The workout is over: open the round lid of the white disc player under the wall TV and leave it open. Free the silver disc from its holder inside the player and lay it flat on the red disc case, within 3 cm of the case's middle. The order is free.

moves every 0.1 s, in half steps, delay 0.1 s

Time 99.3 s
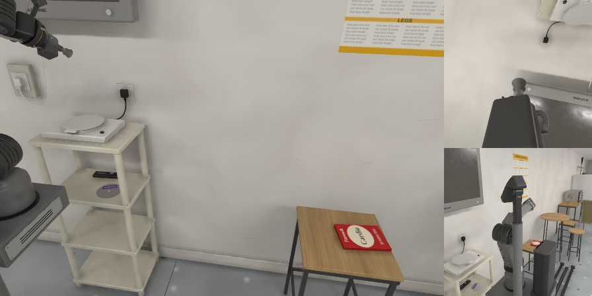C528 R393539463532555577408537512040e294536433

hold
R494508508495494494500
R484520521486486486500e485508504
R472536538474476475500e474514506
R462552554465466464500e465522498
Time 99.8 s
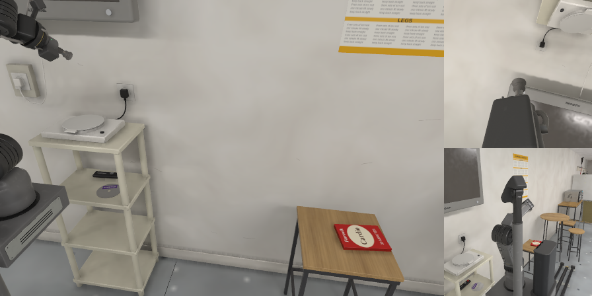C528 R391542466531559575411545502040e292537433

R454560564460456458500e464524488
R450566569456450456500e467524491
R449568570455446457500e472522500
R447568571457442460500e479518499
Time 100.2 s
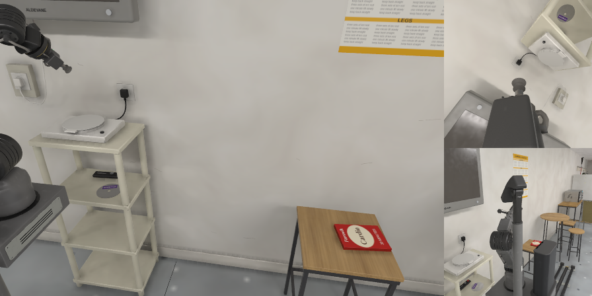C528 R379558483528573562441564451040e283543432

R447568571460440463500e484512503
R447568571462436464500e490508503
R447570574465434467500e494504505
R447570574469432468500e499500508
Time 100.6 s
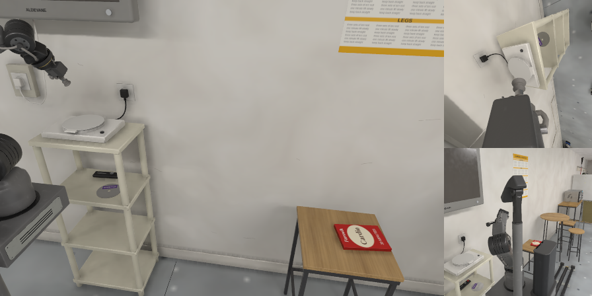C528 R369572497523582552485556418040e280545433

R449570573472430469500e508494506
R447570574474428472500e513490510
R446570573478428474500e518486516
R447570574483426476500e525480518
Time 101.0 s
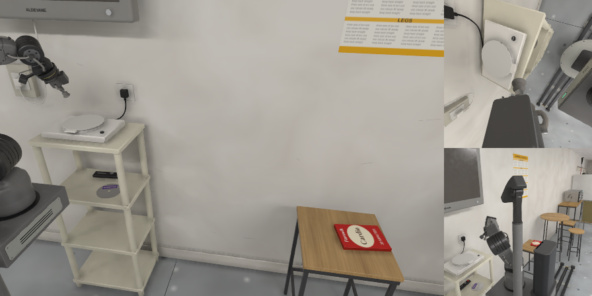C528 R357588514517588544543534416040e282544435

R449568573485426476500e550464511
R449568573488426476500e571452511
R450566572491426476500e580454525
R453564569494430479500e583462538
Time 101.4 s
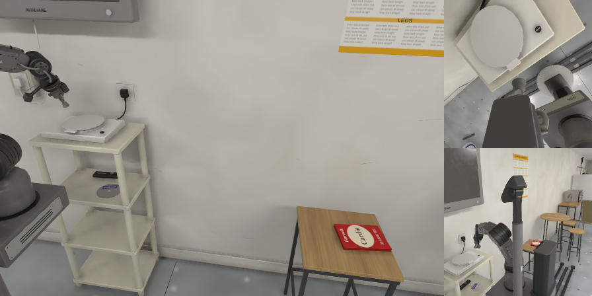C528 R345603530509591541587513452040e292537438

R462552557495444484500
R472536541498460488500
R482518525499476493500
R495506509500490497500
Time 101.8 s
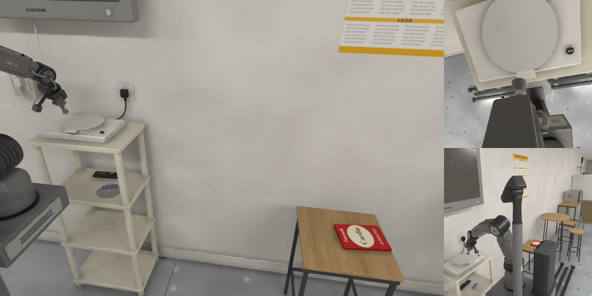C528 R337614541504591540599501488040e307531446

hold
hold
hold
R500502500498500501500
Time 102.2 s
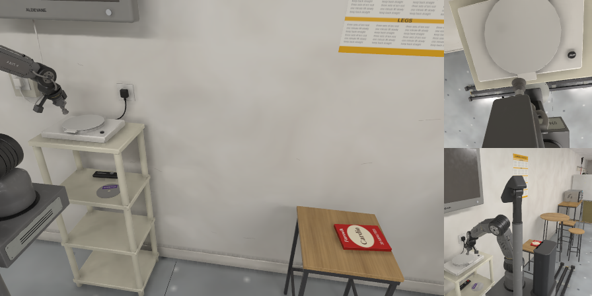C528 R337614541504591541600500490040e308531447

R503510503491502502500
R507520505484502503500
R509532508476502502500
R510538510470502501500
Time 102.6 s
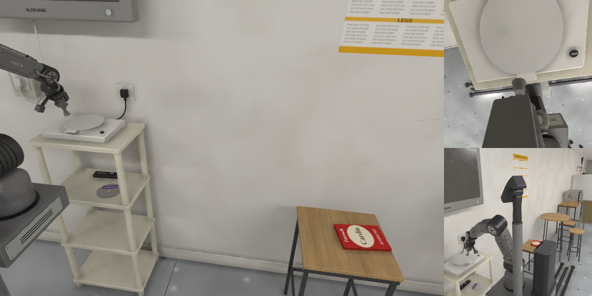C528 R338618542503595532599501489040e308531452

R509542511468502503500
R509542508468500505500
R511542507471500503500
R508542506477502501500
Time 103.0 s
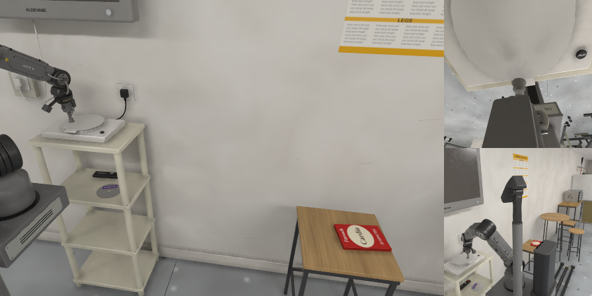C528 R340627544501600508599500488040e303539468

R503534503487502503500
R503526500496500501500
R502514499
hold
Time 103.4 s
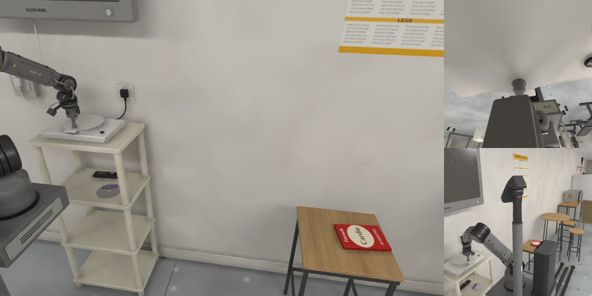C528 R341634545500600500599500488040e301545478

hold
R500502500500500500460
hold
hold
hold
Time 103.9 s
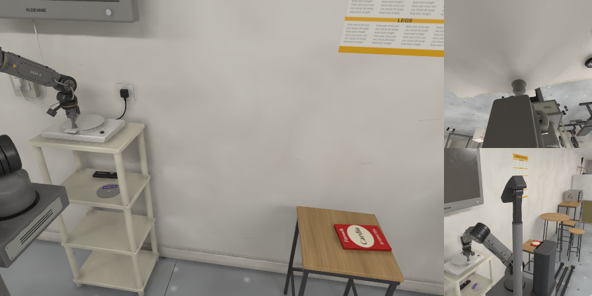C528 R341634545500600500599500488040e301545478

hold
hold
R500500500
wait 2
R500492500498500501500
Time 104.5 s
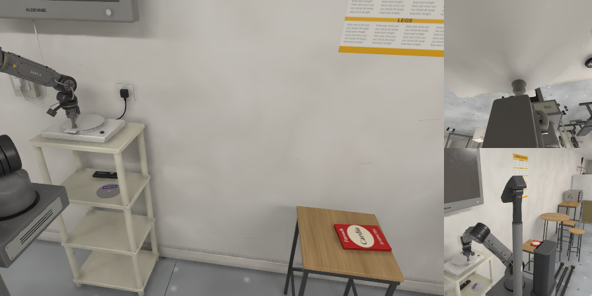C528 R341634545500600500599500488000e301545478

R498482501494500502500
R501468504487500503500
R501458507481500502500
R502448512477500503500
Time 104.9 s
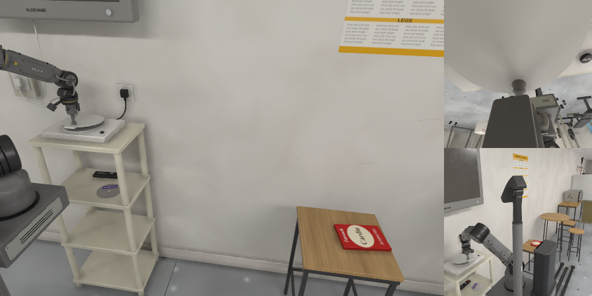C528 R341628545498599490599500488000e302546480

R503444516473500504500
R504448520475500505500
R504456520480500504530
R503470516484500503500
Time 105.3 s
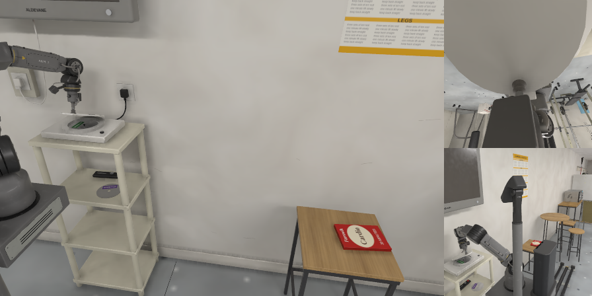C528 R342618549495596473599501487000e304549486

R502482512491500502500
hold
hold
R500500500
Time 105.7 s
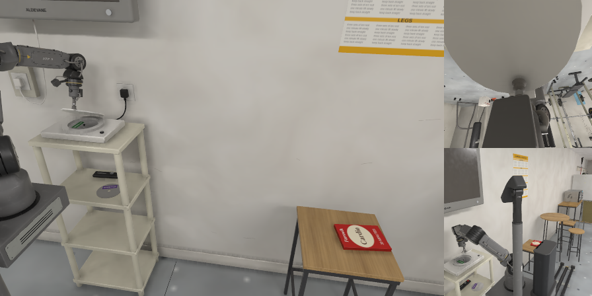C528 R342614551494594467599502487040e306552490

hold
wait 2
R499488496507500499500
R498476491516500497500
R497468484522500495500
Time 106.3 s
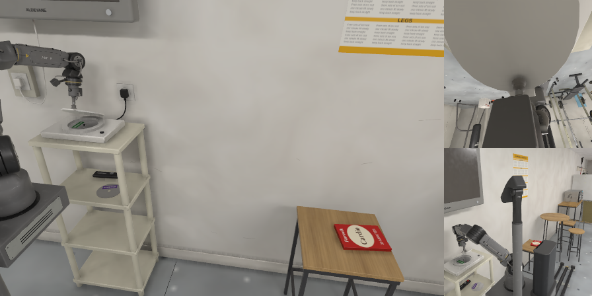C528 R342612550495596471599502488040e306551488

R496468480526500494500e500450430
R494470471532500495500
R494474461535500495500
R493478457535500495500
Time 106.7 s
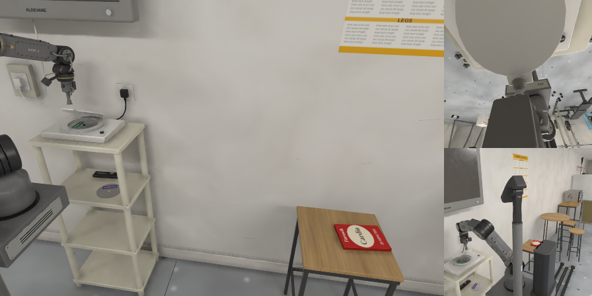C528 R341605543499600496599500488040e306537467

R493484459535500495500e554448386
R495502465532500497500e545464404
R494518471529500497500e504488429
R491526476529500494500e473500442
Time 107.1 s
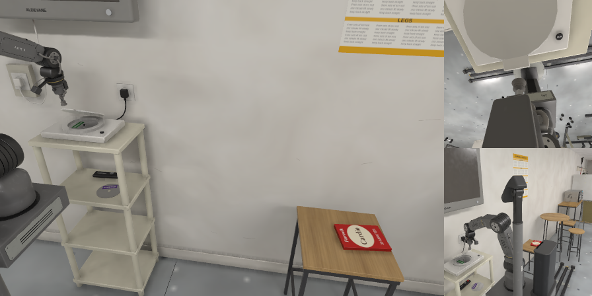C528 R340604536502598518599501487040e314529449

R492530478530498496500e465506448
R497534484532498497500e477504457
R499536493533500496500e496500467
R503538516530502496500
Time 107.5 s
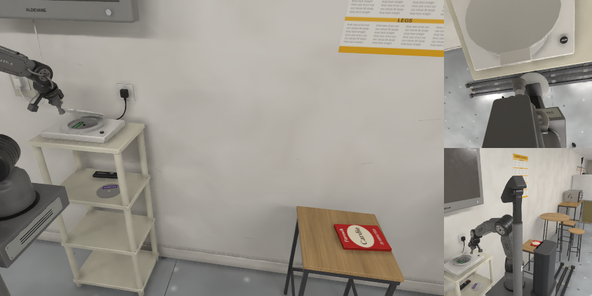C528 R339612532504591541599501488040e309530438

R507536543527500496500
R511512558522500498500
R510480556514500499500
R506458552509500498500
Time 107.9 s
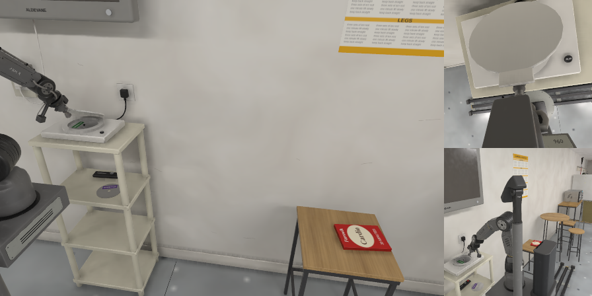C528 R341616541506582557599501488040e319527441

R508446548504500499500
R509440552e492504519
R510438559e493504532
R512444568e484510544
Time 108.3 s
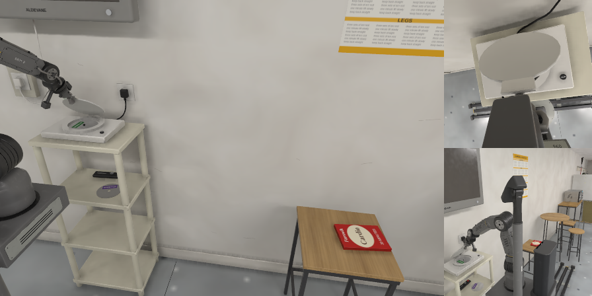C528 R342602554507580559599500488040e319528447

R511452571500500500500e474516557
R511462571497500500500
R513472570
R513482557498500501500
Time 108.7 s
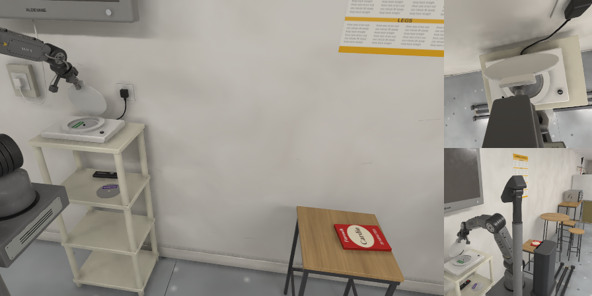C528 R344594568507581558599500488040e314531458

R510488541498500501500
R505492525
R502498509500500500500
R500500500
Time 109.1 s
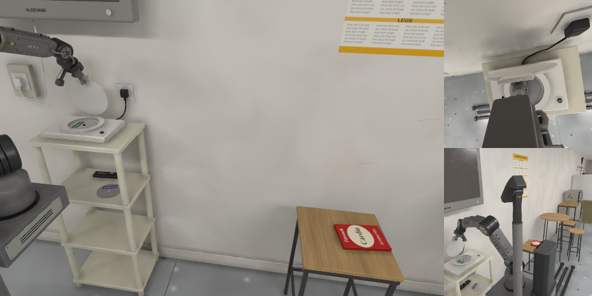C528 R346592576506582557599501488040e311535468

hold
hold
R498506488497500500500
R496514470496500501500
R491526448493500501500
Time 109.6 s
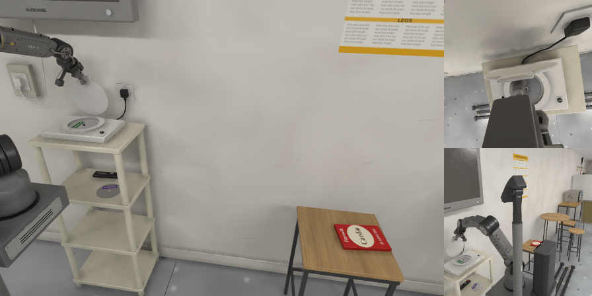C528 R346593575507582556599500488040e311535467

R490540431488500502500
R487558428484500503500
R489574436478500502500
R491582451477500501500
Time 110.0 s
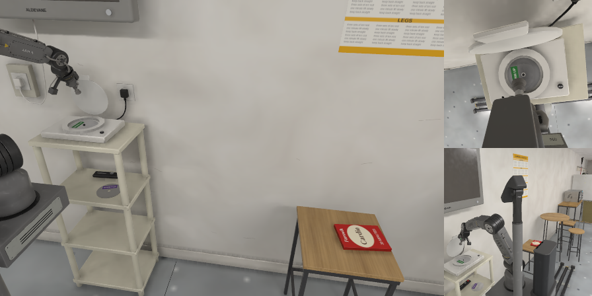C528 R344602561505587550599501488040e313531459

R491586461478500502500
R496576470480500504500e491512530
R498556478484500503500e493512526
R498532488490500500500e493508516
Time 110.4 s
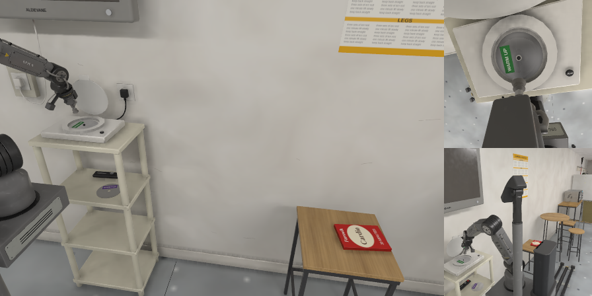C528 R342619552504594535599501488040e310533463

R499512496
hold
R500500500
hold
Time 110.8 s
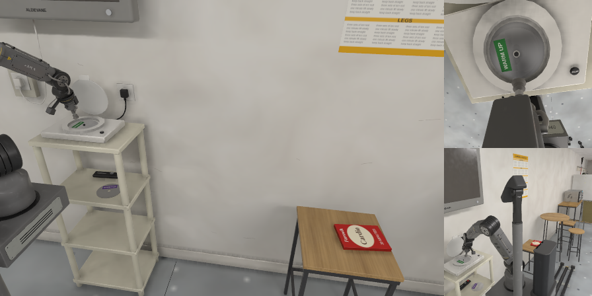C528 R342624550503595531599500488040e310535465

R500504503496500501500
R501510504490500500500
R502520509483500501500
R503526510478500502500
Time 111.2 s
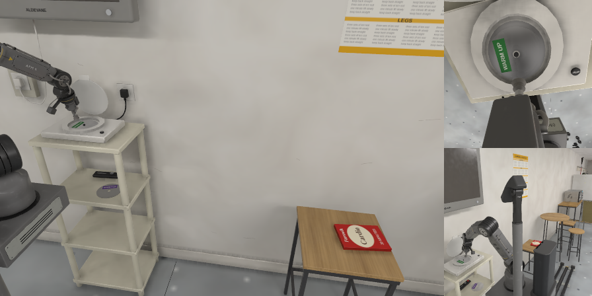C528 R342625551503597525599500488040e308536467

R505530512476500502500
R505530512474500503500
R503532510477500503500
R502534509481500502500
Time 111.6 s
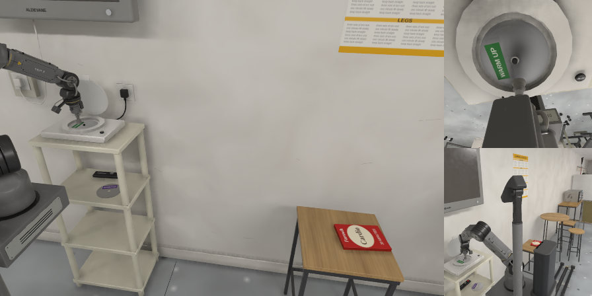C528 R343632554501600507599500488040e305544479

R501528504
R501522502497500500500
R499514498
R500506500
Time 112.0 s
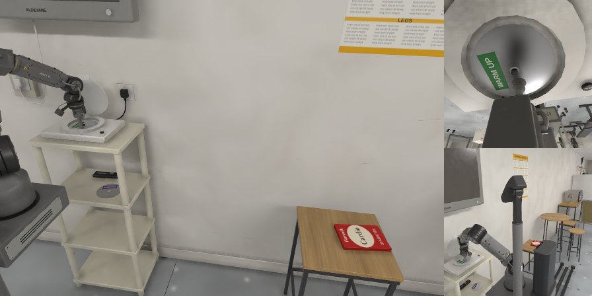C528 R343638554500600500599500488040e304549486

R500502500
R500502500500502500460
hold
hold
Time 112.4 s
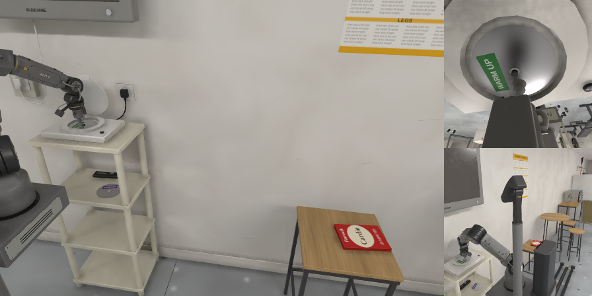C528 R343638554500600500599500487040e304549487

hold
hold
hold
R500500500
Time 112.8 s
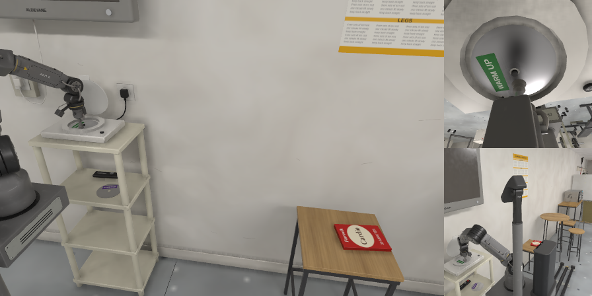C528 R343638554500600500599500487000e304549487

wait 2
R500496500
R500490500
R500484500
R500478500
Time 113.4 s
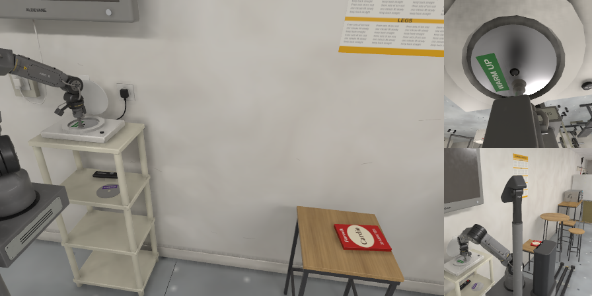C528 R343636555500600500599500487000e304549486

R499464498501500502500
R498448494506500501500
R496442480516500497500e512452436
R493442467527500496500
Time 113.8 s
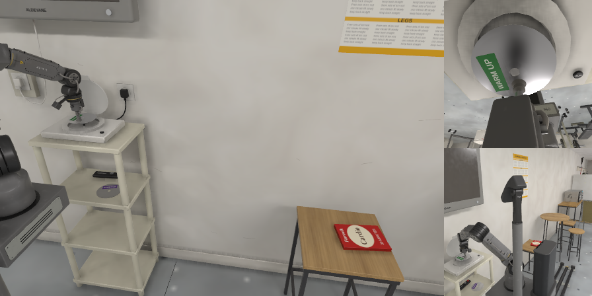C528 R343628553500600504599500487000e305545482

R494448461535500495500
R492456462535500495500
R493466469527500496500
R497476477522500498500e551472433
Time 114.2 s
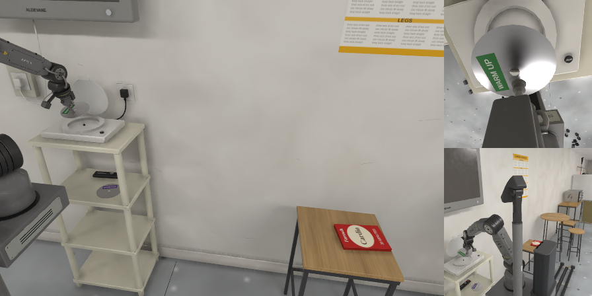C528 R341617545504596529599500487000e311532459

R495480481517500499500e543480442
R495482481516500497500
R492484481516500497500
R495484484514500499500
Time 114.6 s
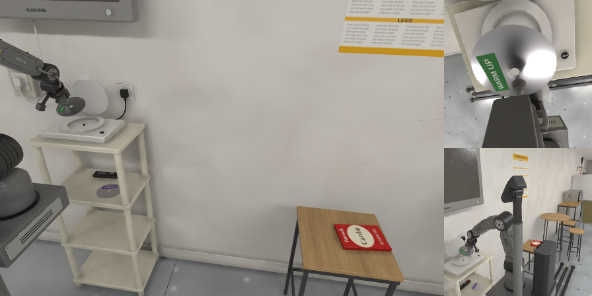C528 R340612541505591542599500487000e319528446

R500488490
hold
hold
R498500501502500499500
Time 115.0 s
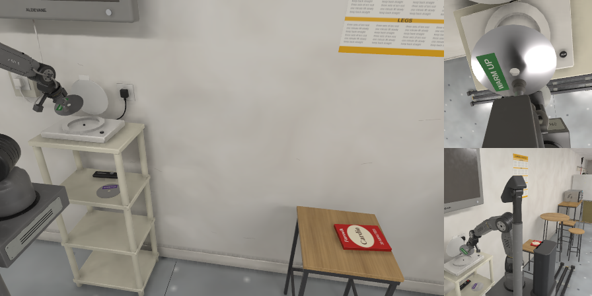C528 R340610539506589546599500487000e316528441

hold
hold
hold
B500497498
B500492496
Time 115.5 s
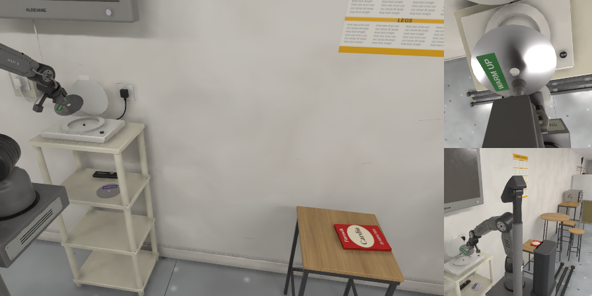C528 R340610539506588547599500487000e316528441

B500487493
B500482490
B500477488
B501472486
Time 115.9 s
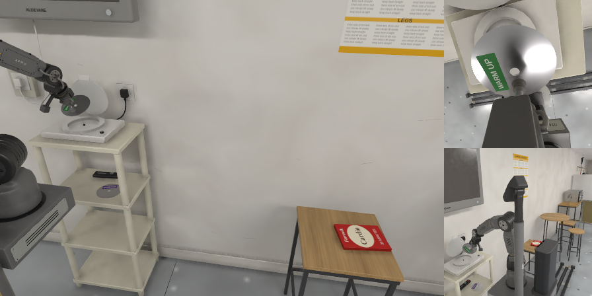C528 R349610538507588547599500485000e322528440

B501468483
B501464481
R500498497 B502459479
B503455476
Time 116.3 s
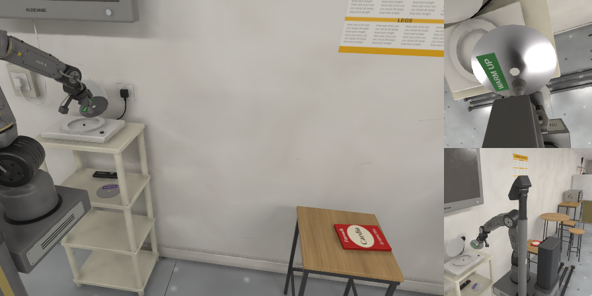C528 R370610535510588546598500479000e336528439

B505451474
B506448473
B507444471
B508441470
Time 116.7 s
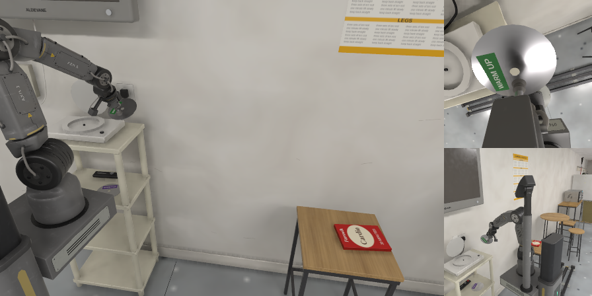C528 R402610529513588545596500471000e359528436

B510438469
B513436467
B515435466
B517433465
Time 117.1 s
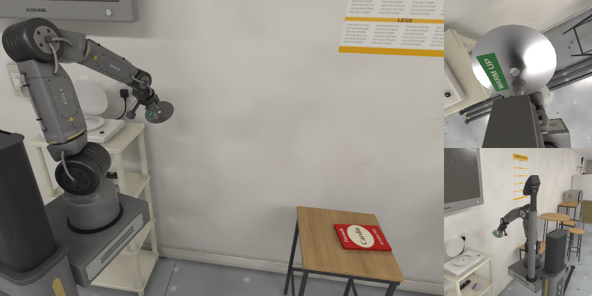C528 R442610522518588544593500462000e389528433

B519432465
B521432464
B523432464
B525432464
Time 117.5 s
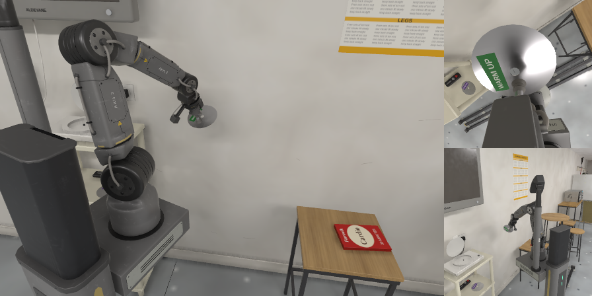C528 R485610512523588541588500452000e423528429

B527433464
B529435464
B530437465
B531439466
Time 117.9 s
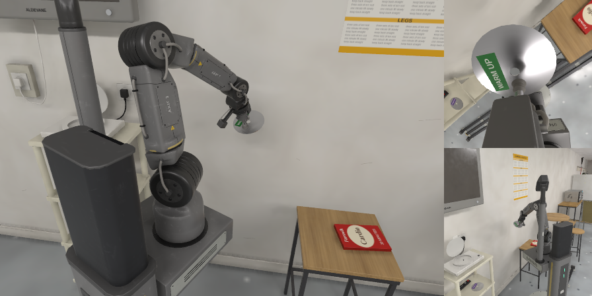C528 R534610499527588538581500441000e465528424

B532441467
B532444468
B532448469
B531451470
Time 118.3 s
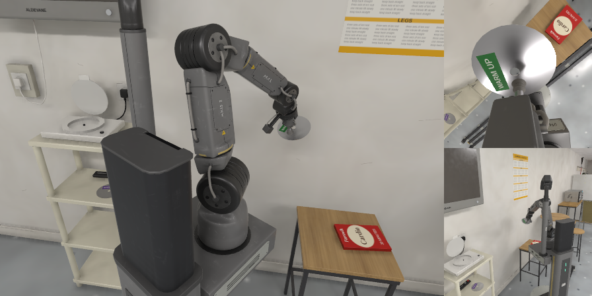C528 R568610489531588536575500434000e489528421

B530455472
B530459474
B529462475
B527466477
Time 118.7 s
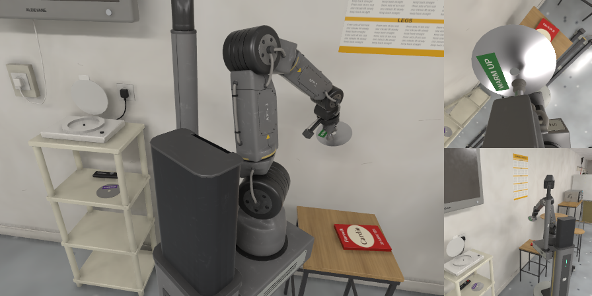C528 R599610479534588533570500428000e516528417

B524470480
B522473482
B520477484
B517481487
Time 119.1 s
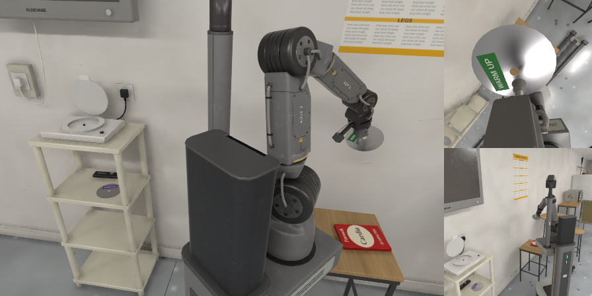C528 R623610470536588530565500424000e539528414

B513485489
B510489492
B508493494
B504496497
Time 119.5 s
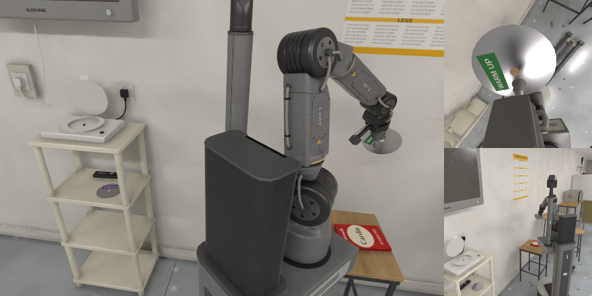C528 R632610467537588529562500422000e546528413

hold
hold
hold
hold
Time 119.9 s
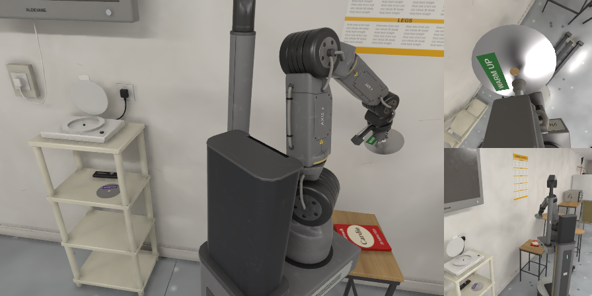C528 R633610467537588529562500422000e547528413

hold
hold
R502522500
R504542500498500502500
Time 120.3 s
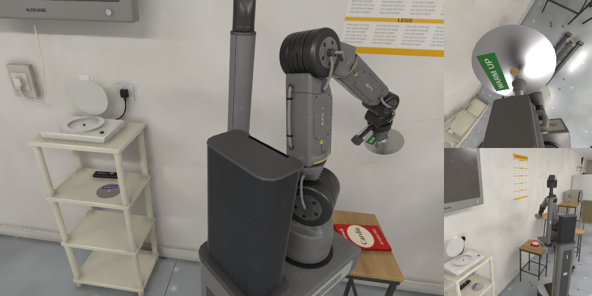C528 R633612467537588529562500422000e548528413

R506546501
R504544502500498502500
R502540502500498502500
R504540502500500502500
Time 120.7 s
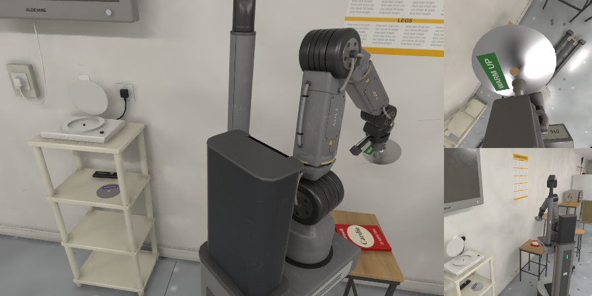C528 R634621467535589529563500422000e557527411

R504552504498500502500e507512557
R506574503498498504500e515522578
R506592503497498506500e530530586
R508602503497498506500e544538588
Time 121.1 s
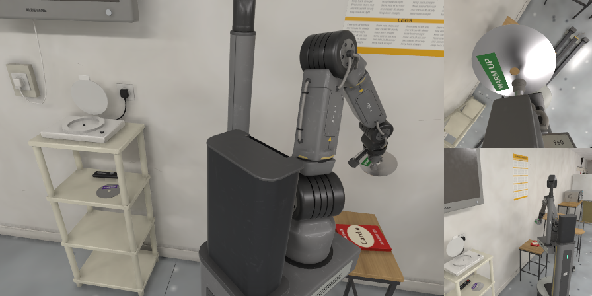C528 R635635468533590527563500423000e560530423

R508608503497498506500e548550592
R510612503495498505500e538570605
R509612505495498507500e518592621
R509612505495498507500e499616627
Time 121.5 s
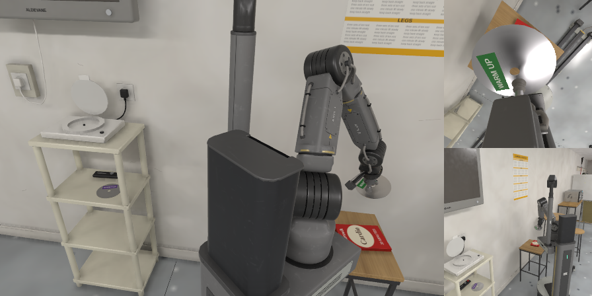C528 R637660468528593524564501423000e570542445

R509610505495498505500e486634619
R509610505493500505500e478648604
R509610505493500505500e487644577
R508604503493498505500
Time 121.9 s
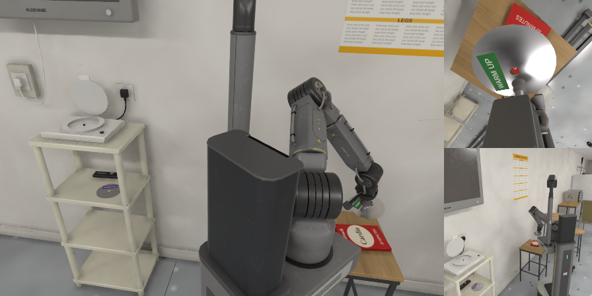C528 R639688470522595520565500424000e568579474

R506594501493498505500
R506574501495500505500
R504550502498500504500
R502524500
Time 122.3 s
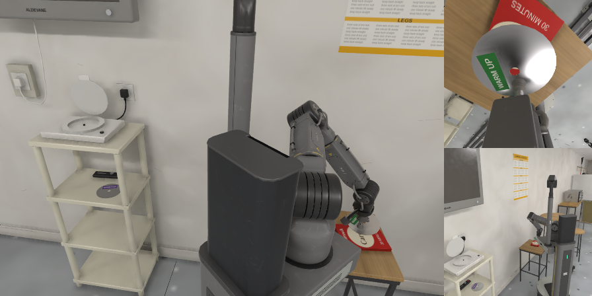C528 R640704470519597516566500425000e571592478

hold
hold
hold
hold
R504510504495500505500
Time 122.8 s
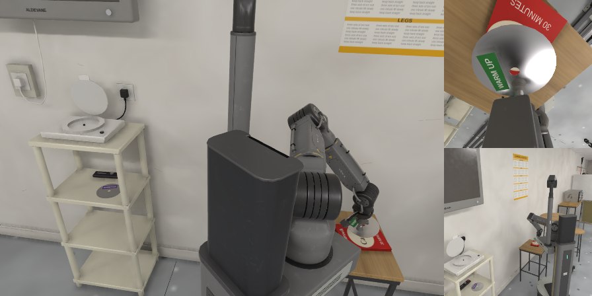C528 R640705470519597516566500425000e572594478

R509522509491500509500
R515534512488500513500e530526497
R516540514486500516500e537536496
R518542514484500518500e535548496
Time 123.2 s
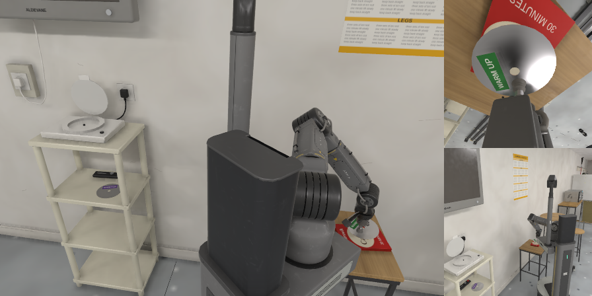C528 R643712473509599508566500425000e579600477

R517542512486500516500e533546494
R509536507491500509500e531528492
R504528504496500504500e531508490
R502520502e527504491
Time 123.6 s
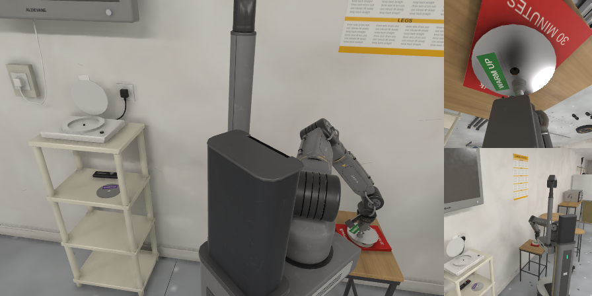C528 R645720474500600500566500425000e584607476

R502516502e517502494
R500510500
hold
hold
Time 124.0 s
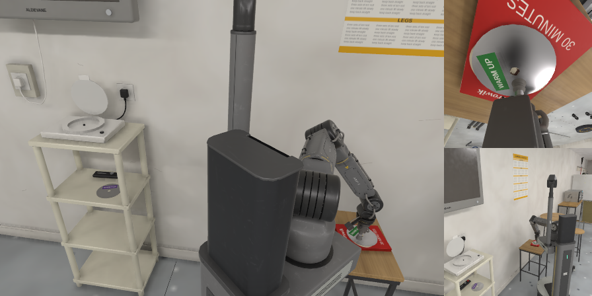C528 R646723475500600500566500425000e588607475

R500500500500500500530
hold
hold
hold
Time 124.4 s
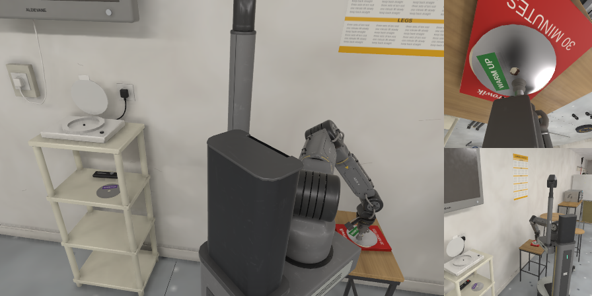C528 R646723475500600500566500425040e588607475

hold
hold
R500498500
R500488500
R498474498
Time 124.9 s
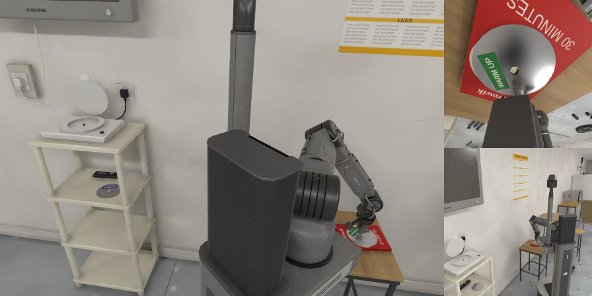C528 R646722475500600500566500425040e588607475

R493454493504500496500
R485438488507500493500
R478432481509500489500e464430502
R474430477512500485500e445442506
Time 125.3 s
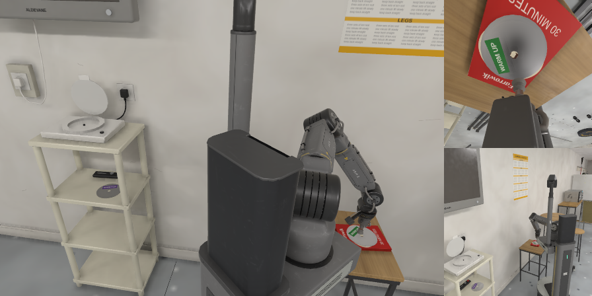C528 R643711473504600504566500425040e585597475

R473430475514500485500e441446503
R474434477514500485500e450446496
R480448482509500489500e467454492
R485466488505500493500e479468493
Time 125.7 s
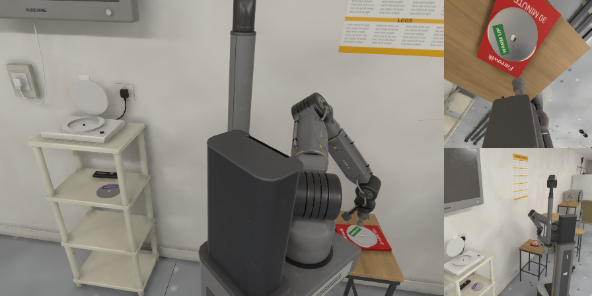C528 R638696468516598514566500425040e574584475

R493484495502500496500
R498496498502500498500
R500500498
hold
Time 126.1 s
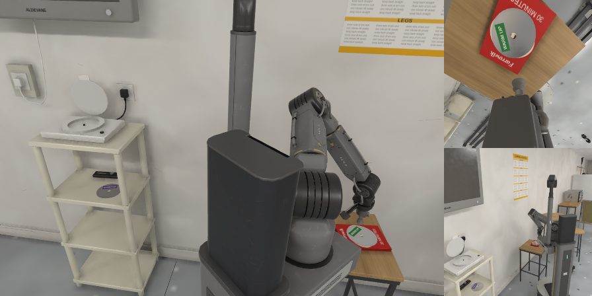C528 R636693466518597516566500425040e570580474

hold
hold
hold
hold
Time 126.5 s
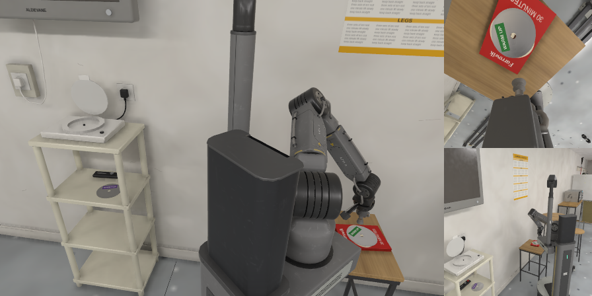C528 R636693466518597516566500425040e571580474

hold
hold
hold
hold
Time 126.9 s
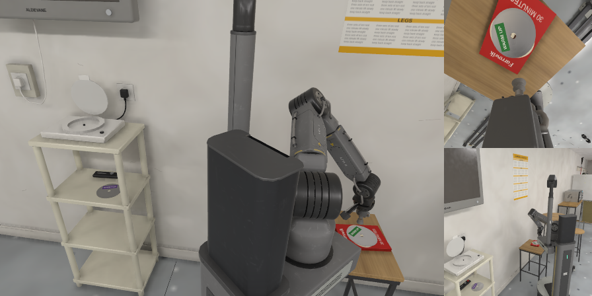C528 R636693466518597516566500425040e571580474

done
